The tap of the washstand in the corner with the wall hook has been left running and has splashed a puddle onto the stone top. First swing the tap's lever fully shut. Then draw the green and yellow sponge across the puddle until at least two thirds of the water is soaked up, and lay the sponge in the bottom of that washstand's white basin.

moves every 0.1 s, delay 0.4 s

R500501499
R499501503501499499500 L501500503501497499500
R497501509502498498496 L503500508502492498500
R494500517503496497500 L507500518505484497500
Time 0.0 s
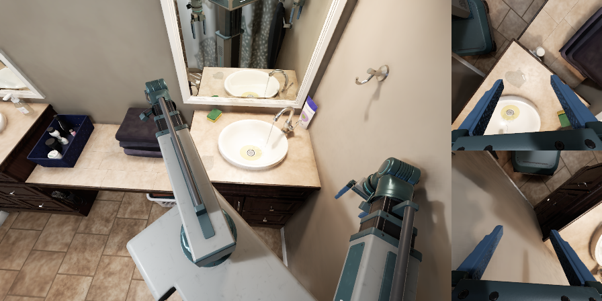C556 R609674311500600500433500574080e595612289 L440674392500600500433500575080e450612368

R491500525505494496496 L511499528507476495500
R487500532506493495500 L514498534508470492500
R485499537507492495496 L515497536507467490500
R483498541508491494500 L515496537507466488500
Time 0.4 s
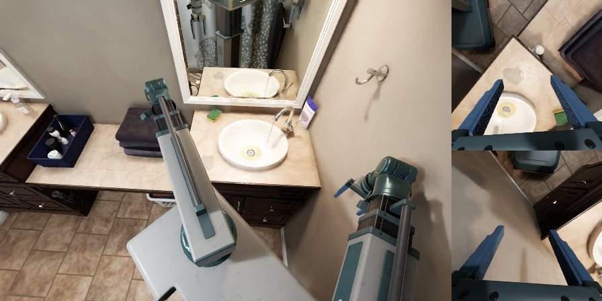C556 R608674313502600502432500573076e594612290 L441674395501600502428499569080e450612369

R483497544509491494496 L516495537506466487500
R486495547510491494500 L515494536505467486500
R491495548510493495496 L515493536505467485500
R495494548509494495500 L516491535504468484500
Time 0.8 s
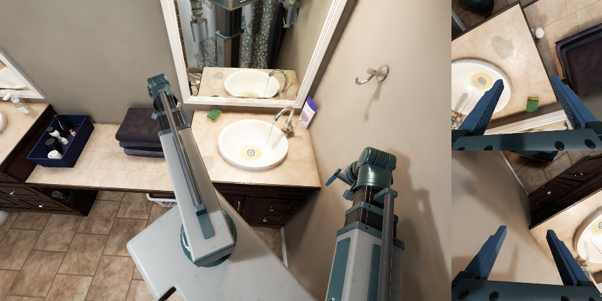C556 R601674330509599513423499564068e585612298 L447673411510598517404506526080e450612376

R497493549509495495496 L516490534503468483500
R499493549509495495500 L515490533502469482500
R501492548509496496497 L514489533501469480500
R502492548509496496500 L514488532500470479500
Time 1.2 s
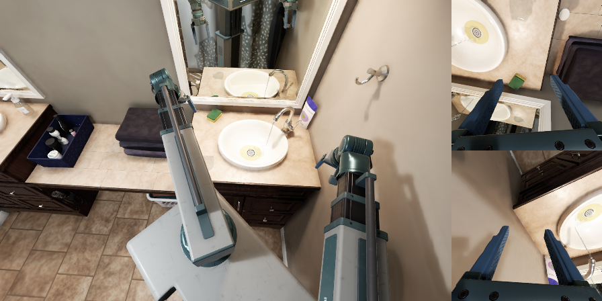C556 R597672347514596525417498556060e580612306 L453671425518594529404523485080e450612382

R503491549509497496497 L514487532500470479500
R505491549509497496500 L514487531499471478500
R506490548508497496496 L514486530498472477500
R506490548508497496500 L513485529497472476500
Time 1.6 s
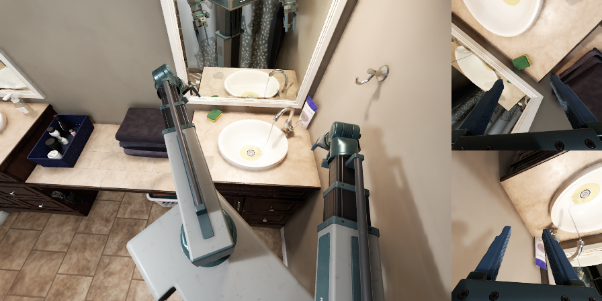C556 R596668368518591538413497550053e578612318 L459666439527587541430547447080e450612388

R506489548509498496497 L513485529497473475500
R507489547509498497500 L512484528496474475500
R506488547508498497497 L512484528496475474500
R506488547508498496500 L511483527495476474500
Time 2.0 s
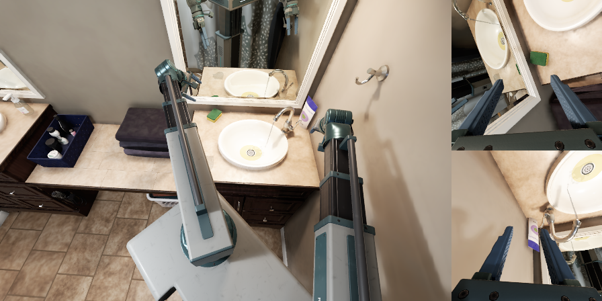C556 R598665389522584549411497545046e578612332 L465661453534578552475561425080e451612394

R505487547508498496497 L511483527495476473500
R504487546508497496500 L510483526494477472500
R503487544508497497500 L510483525494478471500
R502488540508498497500 L508483524494479472500
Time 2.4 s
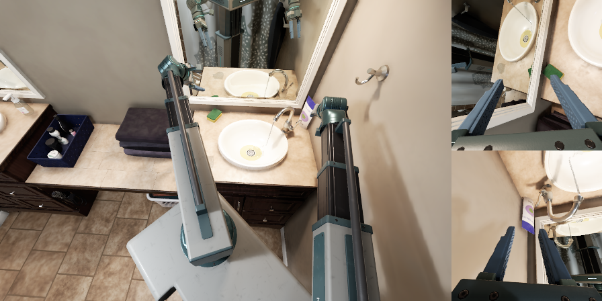C556 R600659412524576560409496542040e580612349 L470654466540567563533553422080e452612402

R502489535507498497497 L508483522494481473500
R502491527505499498500 L506486518495485477500
R501493519504499498500 L504490512496489483500
R500496510 L502494506498494490500
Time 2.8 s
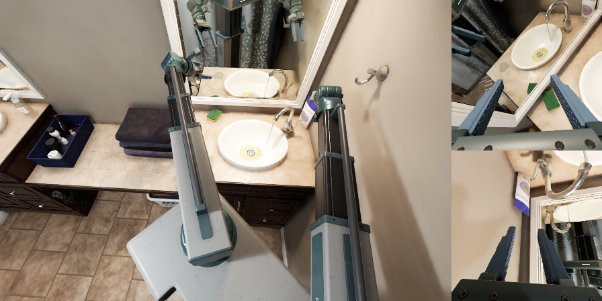C556 R602655429525569568408496538037e581612360 L474648476543557570569529434080e453612407

R500498503
R500499500501500500500
L500500499
hold
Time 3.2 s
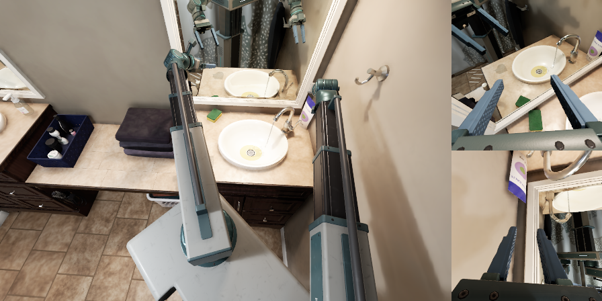C556 R602652440526563573407496537034e581612369 L476643483545549575586500449080e454612411

hold
R501500498
R501500497 L501500497
hold
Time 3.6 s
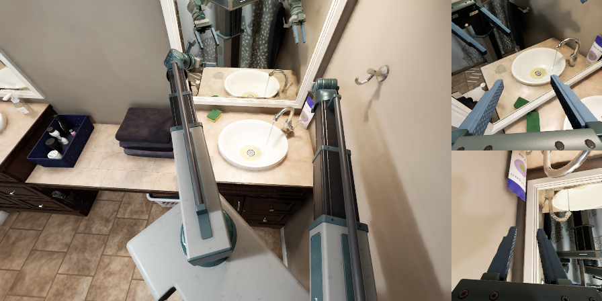C556 R602651440526563573407496537034e581612369 L476642484545549575586500449080e454612412

hold
hold
R500501499
R500503499 L500503499
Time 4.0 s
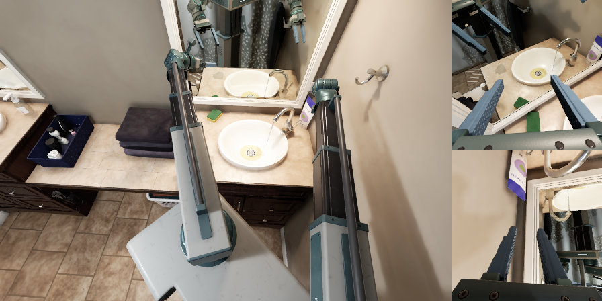C556 R602651440526563573407496537034e581612369 L476642483545549575586500449080e455612411

R500507499e500507500 L500507499e500507500
R500512499e500512500 L500512499e500512500
R500516499e500515500 L500516499e500515500
R500520499e501520500 L500520499e500520500
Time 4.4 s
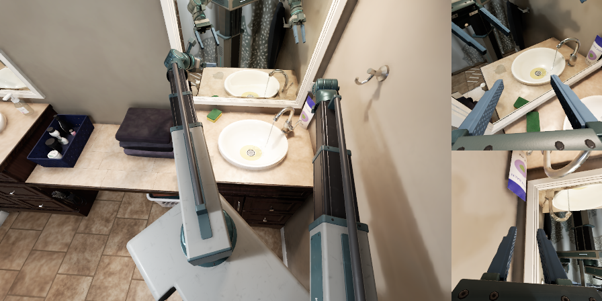C556 R602651440526563573407496537034e581612369 L476642483545549575586500449080e455612411

R500524499e501522501 L500524499e501522500
R500528499e501523502 L500528499e501523501
R501530499e502523503 L500530499e502523502
R501528499e501523502 L500528499e501523501
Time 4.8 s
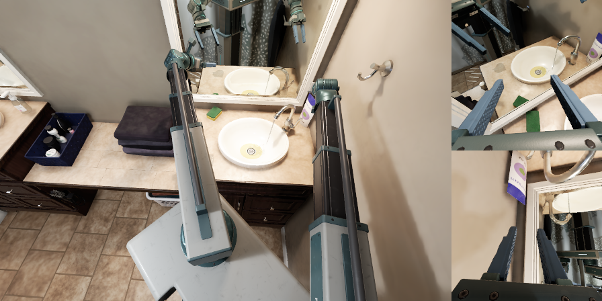C556 R602651440526563573407496537034e581612369 L476642483545549575586500449080e454612411

R500526498e501523500 L500526498e501523500
R500527498e500523500 L500526498e501523500
R500527499e500523501 L500526499e501523500
R500526499e500523501 L500525499e501523500
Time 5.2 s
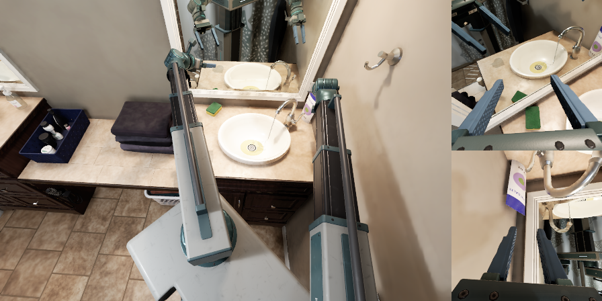C556 R602652440526564572407496537034e581611370 L476643483544550574586500449080e455611412

R500526499e500523500 L500525499e501523500
R500526499e500523500 L500525499e501523500
R500526499e501523501 L500526499e501523500
R500526499e500523500 L500526499e501523500
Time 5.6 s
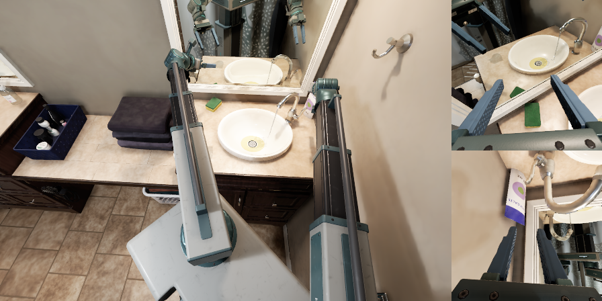C556 R602652440526564572407496537034e581612370 L476643483544550574586500449080e455612412

R500526499e501523500 L500526499e501523500
R500526499e501523500 L500525499e501523500
R500527499e501523501 L501526499e501523500
R500526499e501523500 L500526499e501523500
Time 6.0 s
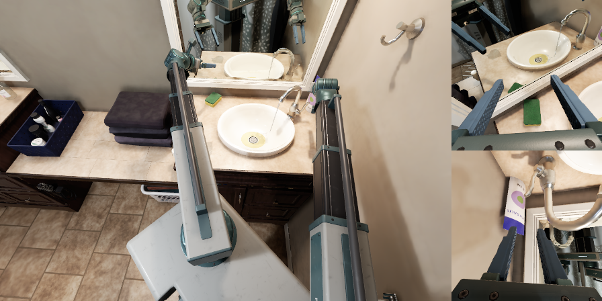C556 R602652440526564572407496537034e581611370 L476643483544550574586500449080e455611412

R500526499e501523500 L500526499e501523500
R500526499e501523500 L500525499e500523500
R500525499e501523500 L500525498e501523499
R501527499e501523501 L500526499e501523500
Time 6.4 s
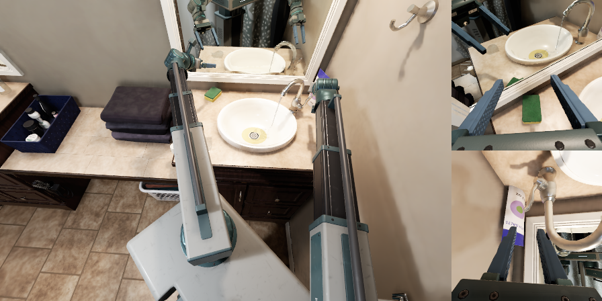C556 R602652440526564572407496537034e581612370 L476643483544550574586500449080e455612412

R500527499e501523501 L500526499e501523500
R500526499e500523500 L500526499e501523500
R500523499e500523499 L500523499e500523499
R500519499e499523497 L500519499e500523498
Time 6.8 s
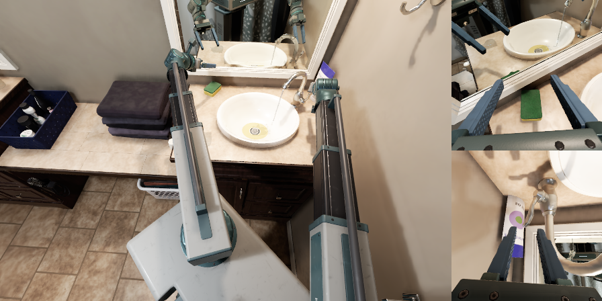C556 R602652440526564572407496537034e581611370 L476643483544550574586500449080e455611412

R500515499e500517498 L500514499e500517498
R500509499e500509499 L500508499e500509499
hold
L500500499
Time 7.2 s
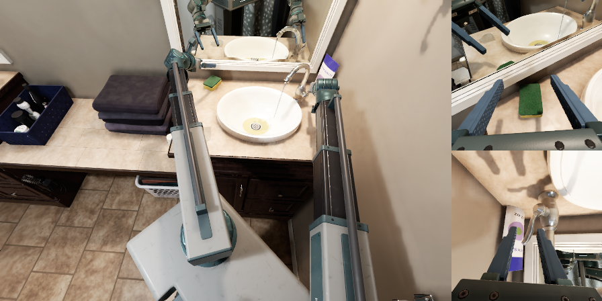C556 R602652440526564573407496537034e581611370 L476643483545549575586500449080e455611412

hold
hold
R503501507
R506501515499500500500
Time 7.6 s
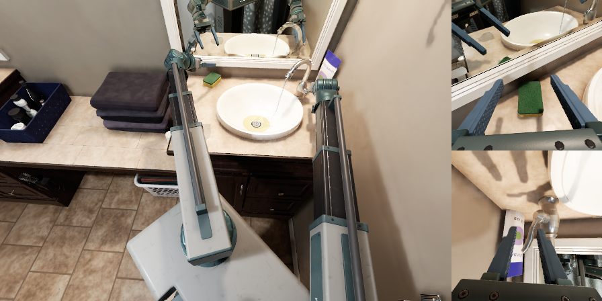C556 R602651440526563573407496537034e581612369 L476642483545549575586500449080e454612411

R507502521
R508501521500500501495
R507500519
R506500515500500500500
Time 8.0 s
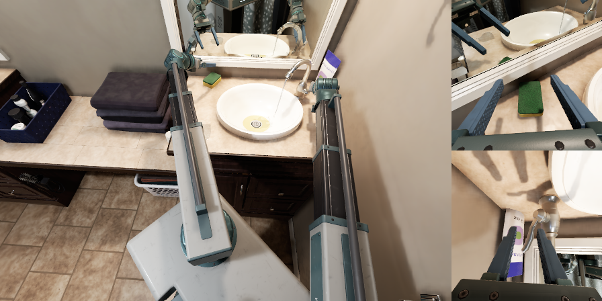C556 R603651443526563573407496537034e582612372 L476642483545549575586500449080e454612411

R503500508500500500495
R502500502500500500495
R501499499500500500495
R501499498500500499495
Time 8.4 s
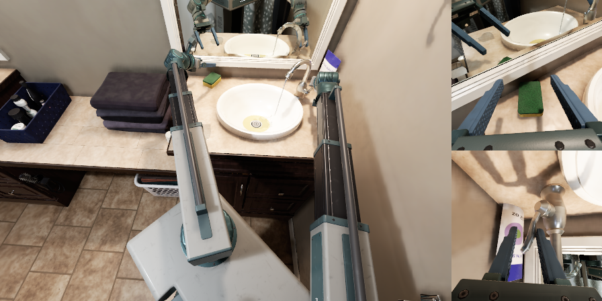C556 R606652451526564573407496537029e585612381 L476642483545549575586500449080e454612411

R499499497501500499495
R497498495501500500495
R494497493501500500500
R492498492501500499495
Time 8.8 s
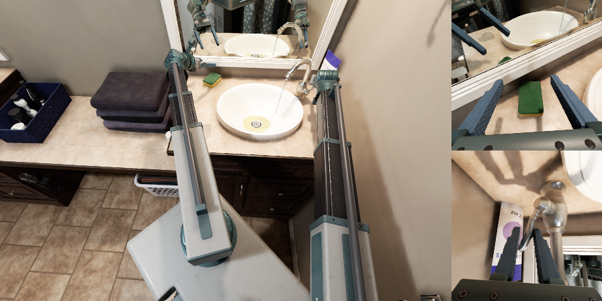C556 R606652452525564573407496536021e585612382 L476642483545549575586500449080e455612411

R491498492500500499505
R492499493500500499505
R493500494
R494501494500500500505
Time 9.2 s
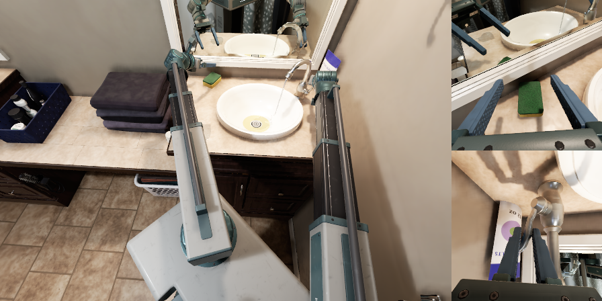C556 R603651451526562574407495536018e583612380 L476642483545549575586500449080e454612411

R494501494
R495501495499500500505
hold
hold
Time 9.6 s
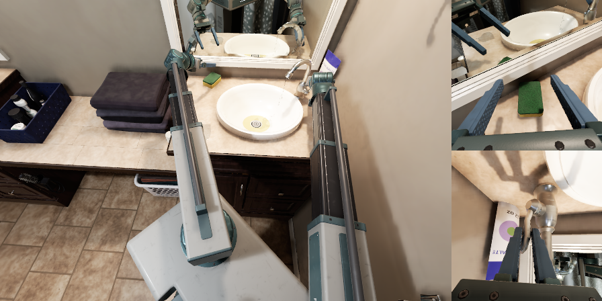C556 R600651449526562574407496536016e580612378 L476642483545549575586500449080e454612411

hold
hold
R500500499500500500505 L500500499
hold
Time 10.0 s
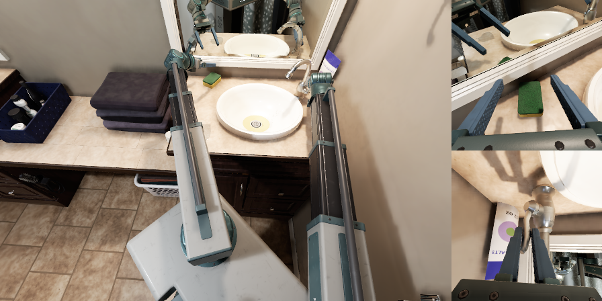C556 R600651449526562574407496537016e579612377 L476642483545549575586500449080e454612411

hold
hold
R500500499500500500521
hold
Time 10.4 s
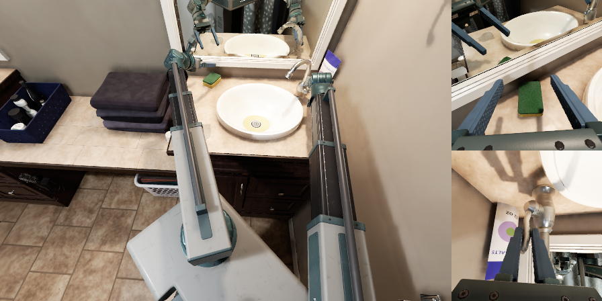C556 R600651449526562574407496537015e579612378 L476642483545549575586500449080e454612411

hold
hold
hold
hold
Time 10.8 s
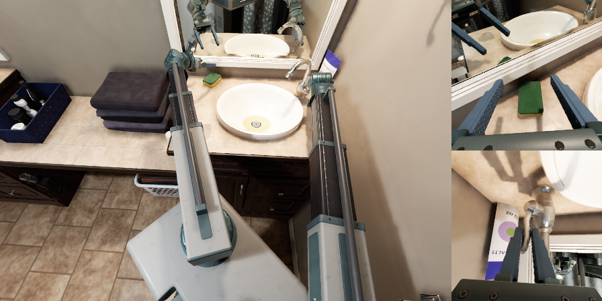C556 R600651449526562574407496537019e579612378 L476642483545549575586500449080e454612411

R499500495
R496501486
R493500475
R491498463502499500500
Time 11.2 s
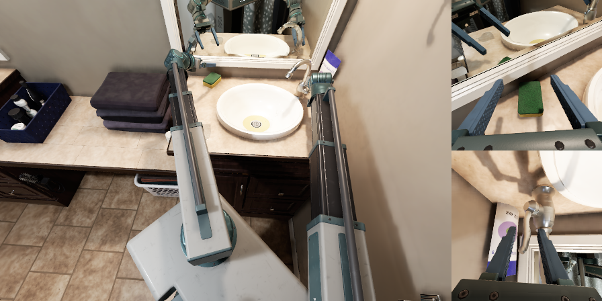C556 R600651449526562574407496537036e579612378 L476642483545549575586500449080e454612411

R490495454503499500500
R489493448504499499500
R487491446505500499500
R487491446505499499500
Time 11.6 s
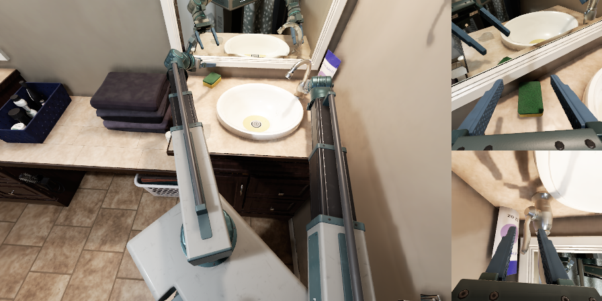C556 R597650440526562574407496536036e577612368 L476642483545549575586500449080e454612411

R487489446506499499500
R488488447507499498500
R487486448508499498500
R486484449509498498500
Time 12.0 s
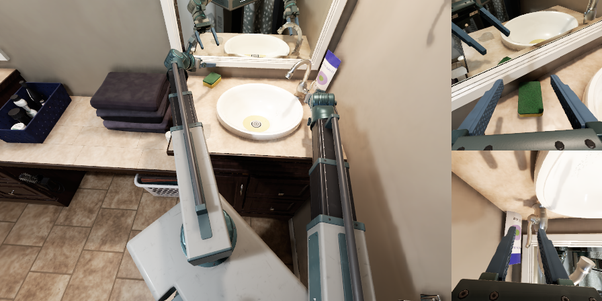C556 R593647420526557578407495535036e573612350 L476642483545549575586500449080e454612411

R486482450509498498500
R486481450510498498500
R488482455509498498500
R491487466507499499500
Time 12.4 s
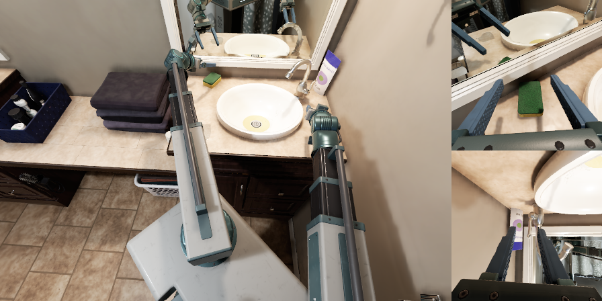C556 R587641396526547585406493532036e567612318 L476642483545549575586500449080e454612411

R495492480504500499500
R497496491
hold
hold
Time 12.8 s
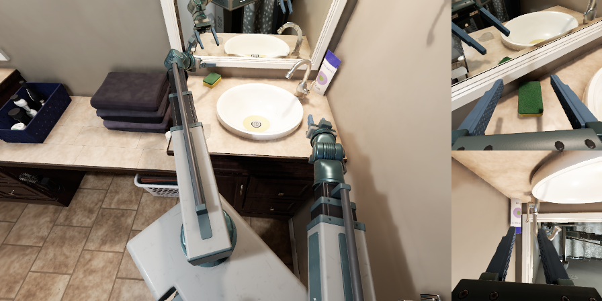C556 R582634378525535590405492529036e562612296 L476642484545549575586500449080e454612412

hold
hold
R501502499 L500502499
R501507499e501507500 L500507499e500507499
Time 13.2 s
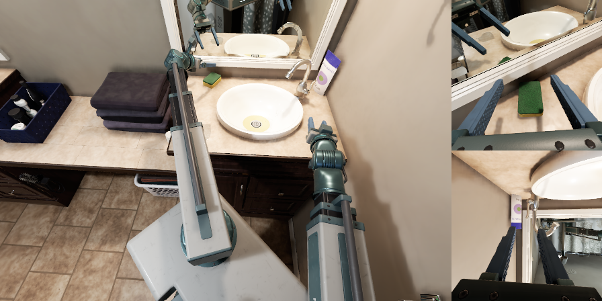C556 R581633375525534591405492529036e561612294 L476642483545549575586500449080e454612411

R500515500e501515500 L500515499e500515499
R500523500e501520501 L500523499e501520500
R500529499e501523501 L500529499e501523501
R500529499e501523501 L501529499e502523502
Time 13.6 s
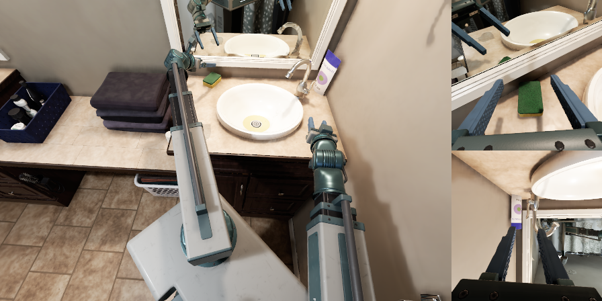C556 R582633375525534591405492529036e562612294 L476642483545549575586500449080e454612411

R500527499e501523501 L500527500e501523501
R500525499e501523500 L500525500e500523500
R500520499502500500500e501523499 L500520499e499523498
R500511500 L500511499
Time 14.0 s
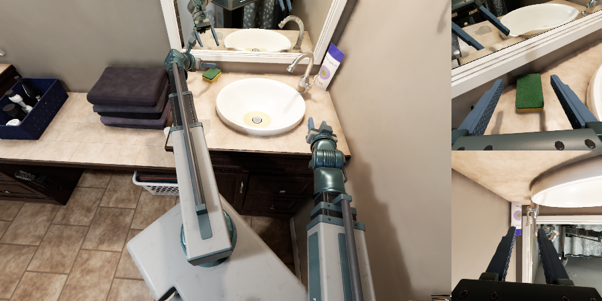C556 R581634375525535590405492529036e562612294 L476643483544550574586500449080e455612412

hold
R500499499
hold
hold
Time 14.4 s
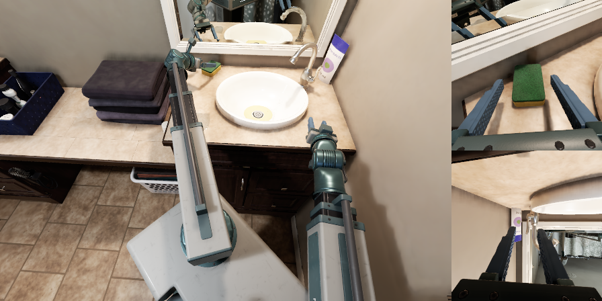C556 R581633375525534591405491529036e562612294 L476642483545549575586500449080e454612411

L503504502499500501500
L505508505497501502500
L508513509494502503500
L510517511492503505500
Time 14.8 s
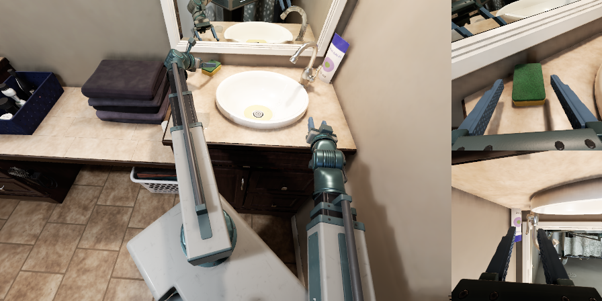C556 R581633375525534591405491529036e562612294 L476642483545549575586500449080e454612411

L510517510492502505500
L508515508493501505500
L505512506494500504500
L504510505496500503500
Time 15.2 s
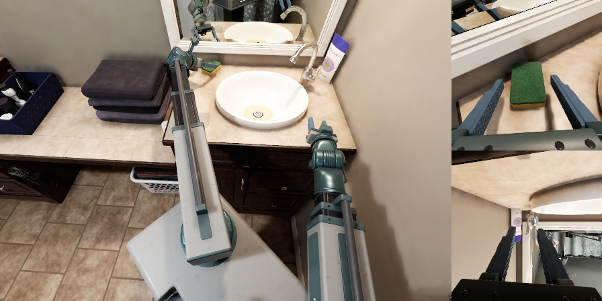C556 R581633375525534591405491529036e562612294 L478646486544555571585500447080e456612415

L502506503497500502500
hold
hold
L500499498500500500462
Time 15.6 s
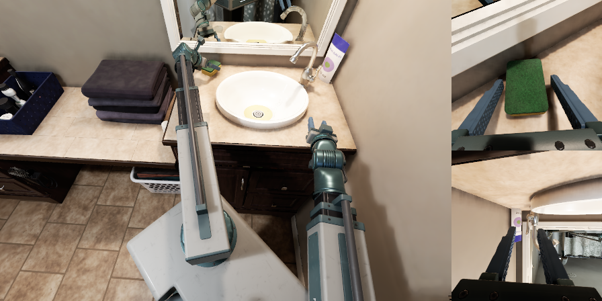C556 R581633375525534591405491529036e562612294 L481652490541564565584500446080e460612423

hold
hold
hold
hold
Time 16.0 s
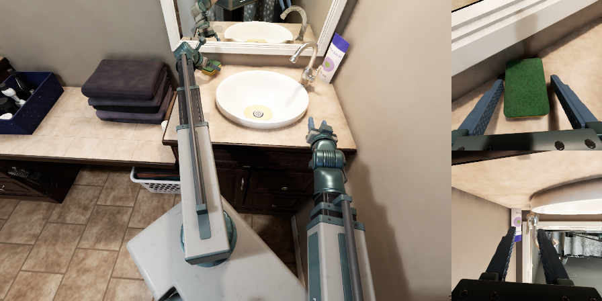C556 R581633375525534591405491529036e562612294 L482653491541566564584500446080e461612425

hold
hold
hold
L498500494500502500497
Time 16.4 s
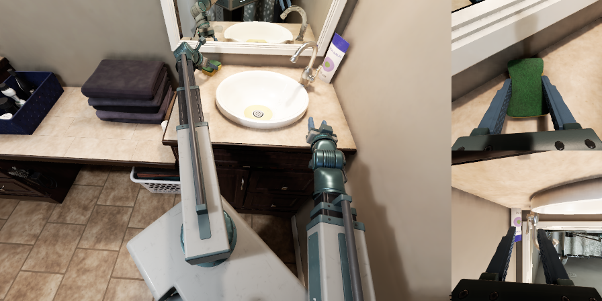C556 R581633375525534591405491529036e562612294 L482653490541565564584500446045e461612425

L497499487500504500500
L494497477501506499500
L493495468502508498500
L492495462502510498500
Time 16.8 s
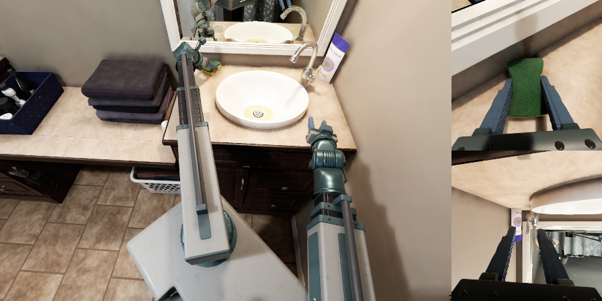C556 R581633375525534591405491529036e562612294 L482653490541565564584500446045e461612425

L493495459502511498500
L493496457502512499500
L494497456501512499500
L495499455500512500500
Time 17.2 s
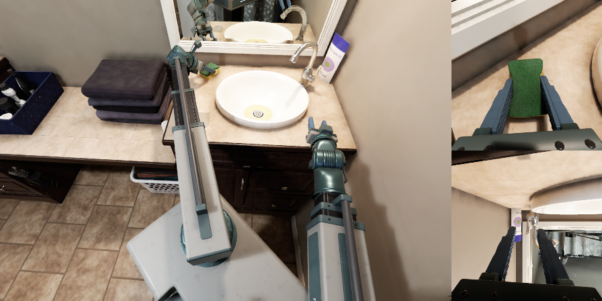C556 R581633375525534591405491529036e562612294 L479651478550563560577500436044e454612415

L496501455500512500500
L497501455499512501500
L497503456499512501500
L498504457499511502500
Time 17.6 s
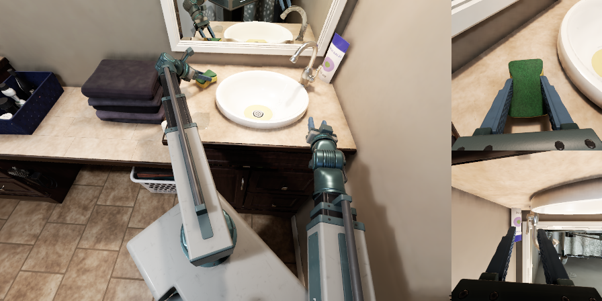C556 R581633375525534591405491529036e562612294 L476650459560561552565500424044e447612402

L499505458499510503500
L500505459498510503500
L500504462498509502500
L500504465499508502500
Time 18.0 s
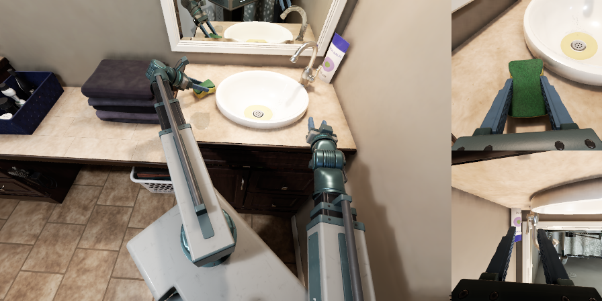C556 R581633375525534591405491529036e562612294 L475651443566562542553500415044e443612394

L501503467499506502500
L502503470499505502500
L501503472
L501502474499502501500
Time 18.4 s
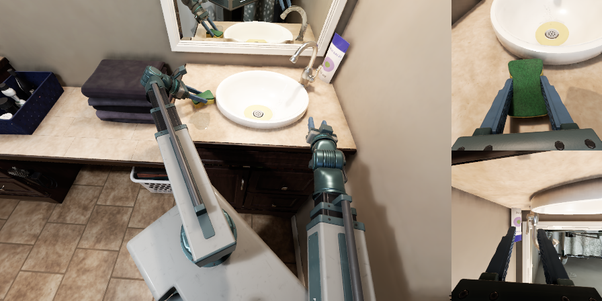C556 R581633375525534591405491529036e562612294 L475652425569565531540501409044e442612382

L501502474
L501502476
L501501477
L501501477
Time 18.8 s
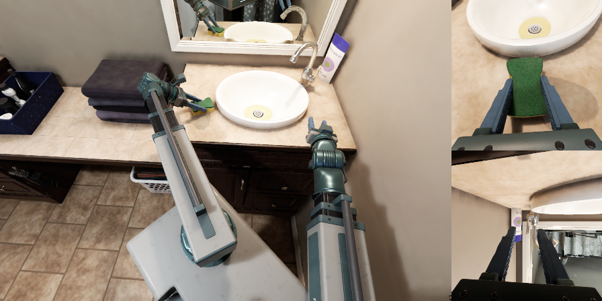C556 R581633375525534591405491529036e562612294 L475653415570566528536501407044e442612375

L501501477
L500501477
L500501477
L500501477499500501500
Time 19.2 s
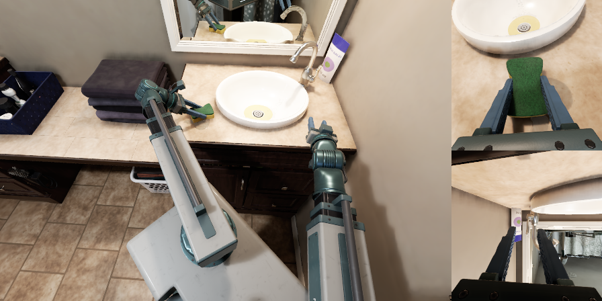C556 R581633375525534591405491529036e562612294 L475653404570566527536501407044e444612364

L501501478
L501501481
L501501485
L500501491
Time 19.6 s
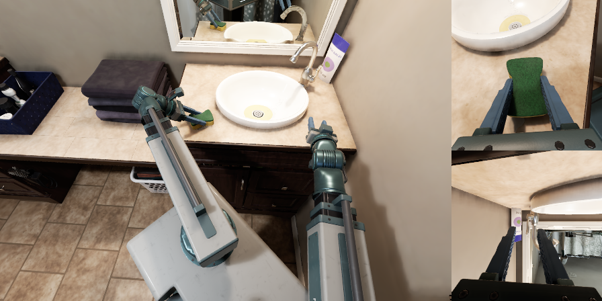C556 R581633375525534591405491529036e562612294 L475653394570566527536501407044e445612355

hold
hold
hold
L507496505501500498500
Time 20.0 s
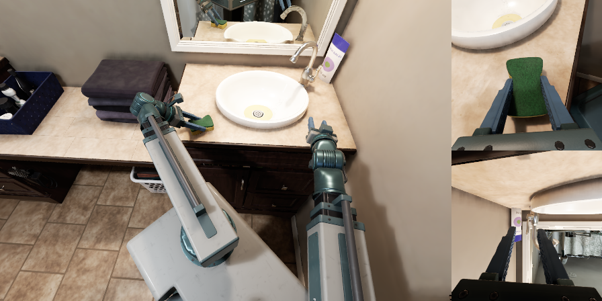C556 R581633375525534591405491529036e562612294 L476653388570567527536501407044e445612350

L515489510502500494500
L525481517504500490500
L532474521506500487500
L537470524506500485500
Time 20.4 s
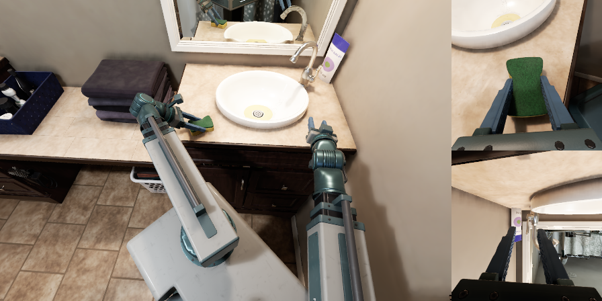C556 R581633375525534591405491529036e562612294 L476653389570566527535501406044e446612349

L538470524505500485500
L540475527504499488500
L543480529503499491500
L547487531502498494500
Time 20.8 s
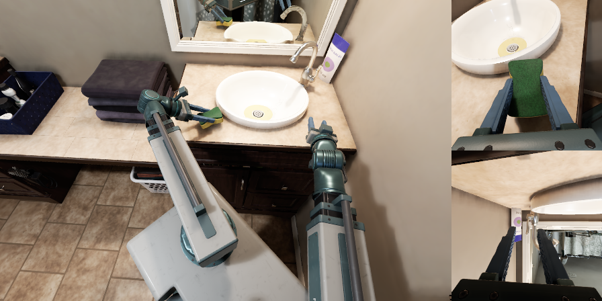C556 R581633375525534591405491529036e562612294 L487645395579553530535501406044e449612353

L548494532
L547502529499498501500
L545510526496498504500
L541518521494498508500
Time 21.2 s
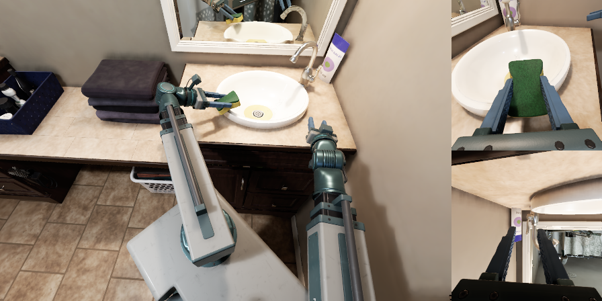C556 R581633375525534591405491529036e562612294 L504636407586538533536500407044e457612361

L536524519493498511500
L530529516493498514500
L525532514493498516500
L521534513493498518500
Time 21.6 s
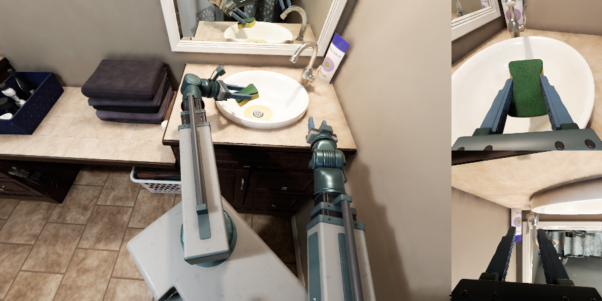C556 R581633375525534591405491529036e562612294 L524638419585541534538498408044e473612371

L519534513493497519500
L515528512495497517500
L511520510497498513500
L505511505499499508500
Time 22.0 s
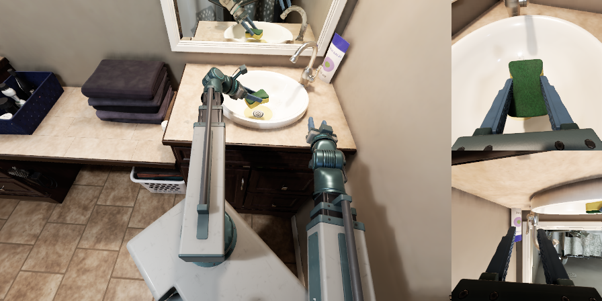C556 R581633375525534591405491529036e561612294 L537650426573561531541496409044e488612380

hold
hold
hold
R500501500
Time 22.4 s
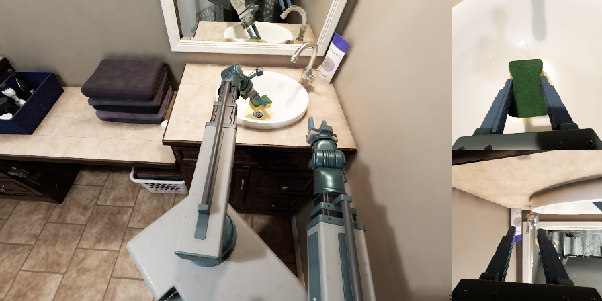C556 R581633375525534591405491529036e561612294 L543660431557577528545500411044e504612388

R500505500e501505500 L500505500e500505501
R500514499e501513500 L500514500e500513501
R500522499e501520500 L500522500e501520501
R500526499e501523501 L500526499e501523501
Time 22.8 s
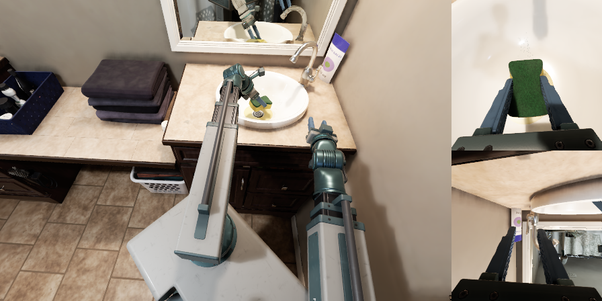C556 R581633375525534591405491529036e562612294 L543660431556578529545501411044e504612387

R500525500e501523501 L500525499e501523500
R500520500e501520500 L500520499e500520500
R500512500e500512500 L500512500e500512500
R500504499
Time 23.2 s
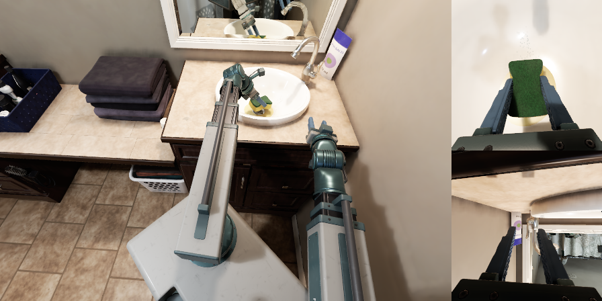C556 R581633375525534591405491529036e562611294 L543660431556578529545501411044e504611388

hold
hold
hold
L501500499500500500530
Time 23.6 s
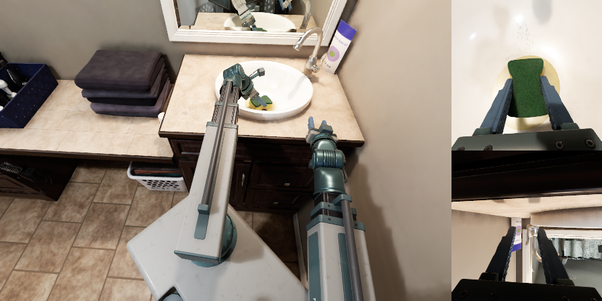C556 R581633376525534591405491529036e562612294 L543660431556578529545501411044e504612388

hold
hold
L500501500
hold
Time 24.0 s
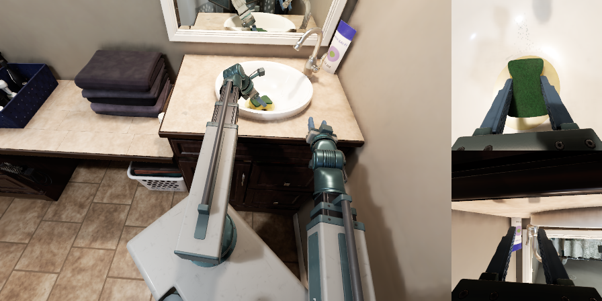C556 R581633375525534591405491529036e562612294 L543660431556578529545501411044e504612388

hold
L500498499500500499500
L501493499502500495500
L501485499504500490500
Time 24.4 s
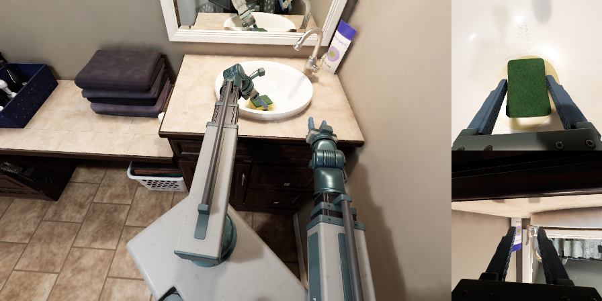C556 R581633375525534591405491529036e562612294 L543660431556578529545500411074e504612388

L500474499507500485500
L498465499510499481500
L492461496510498480500
L487460494510497480500
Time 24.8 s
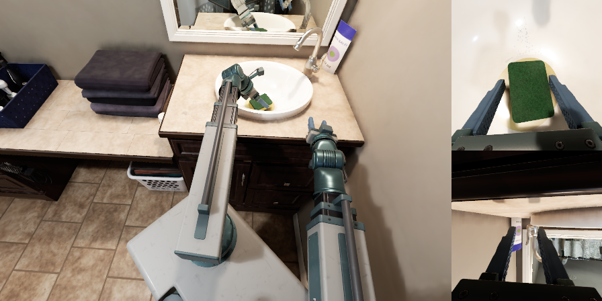C556 R581633375525534591405491529036e562612294 L543657431562573530545500411074e501612386

L481459492510497481500
L479462491510496484500
L483471492508497488500
L489481494505498492500
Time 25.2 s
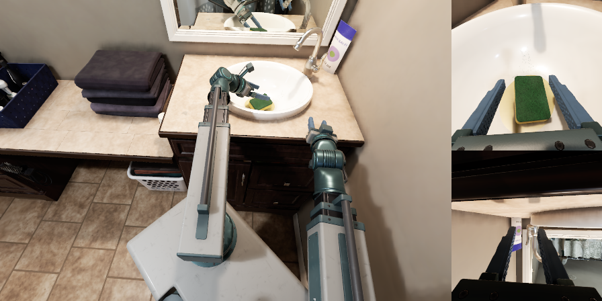C556 R581633375525534591405491529036e562612294 L540642430577549541547499412074e491612378

L495490497502499496500
L498496499
hold
L500500500
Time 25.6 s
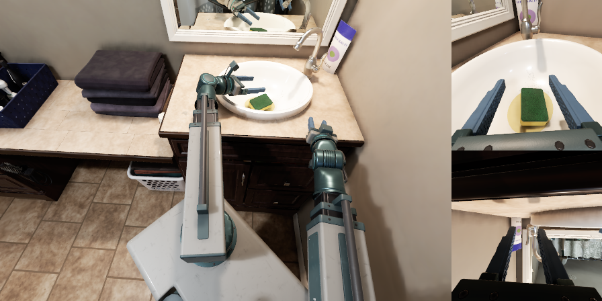C556 R581633375525534591405491529036e562612294 L533630427583530548550500414074e483612371

hold
hold
hold
hold
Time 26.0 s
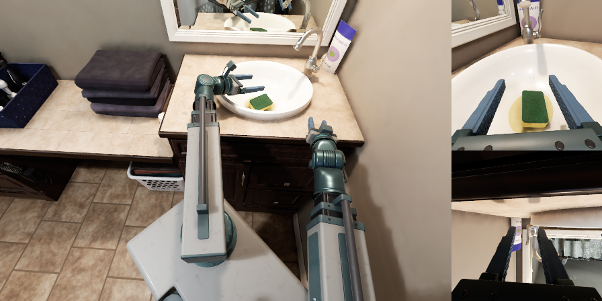C556 R581633375525534591405491529036e562612294 L533629426583528549551500414074e482612370

hold
hold
hold
hold
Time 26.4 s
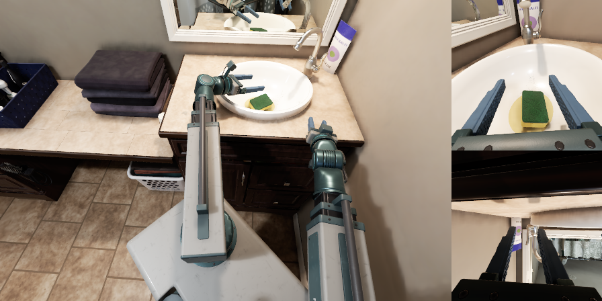C556 R581633375525534591405491529036e562612294 L533629426583528549551500414074e482612370

hold
hold
hold
hold
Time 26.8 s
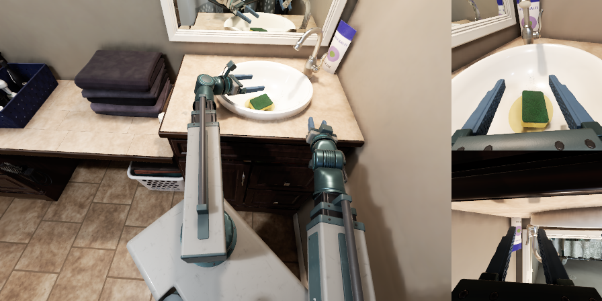C556 R581633375525534591405491529036e562612294 L533629426583528549551500414074e482612370

hold
hold
hold
hold
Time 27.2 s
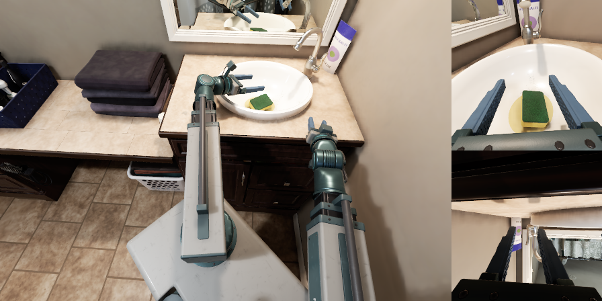C556 R581633375525534591405491529036e562612294 L533629426583528549551500414074e482612370

hold
hold
hold
hold
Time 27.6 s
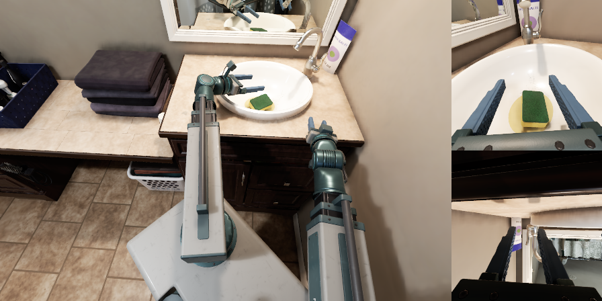C556 R581633375525534591405491529036e562612294 L533629426583528549551500414074e482612370

done
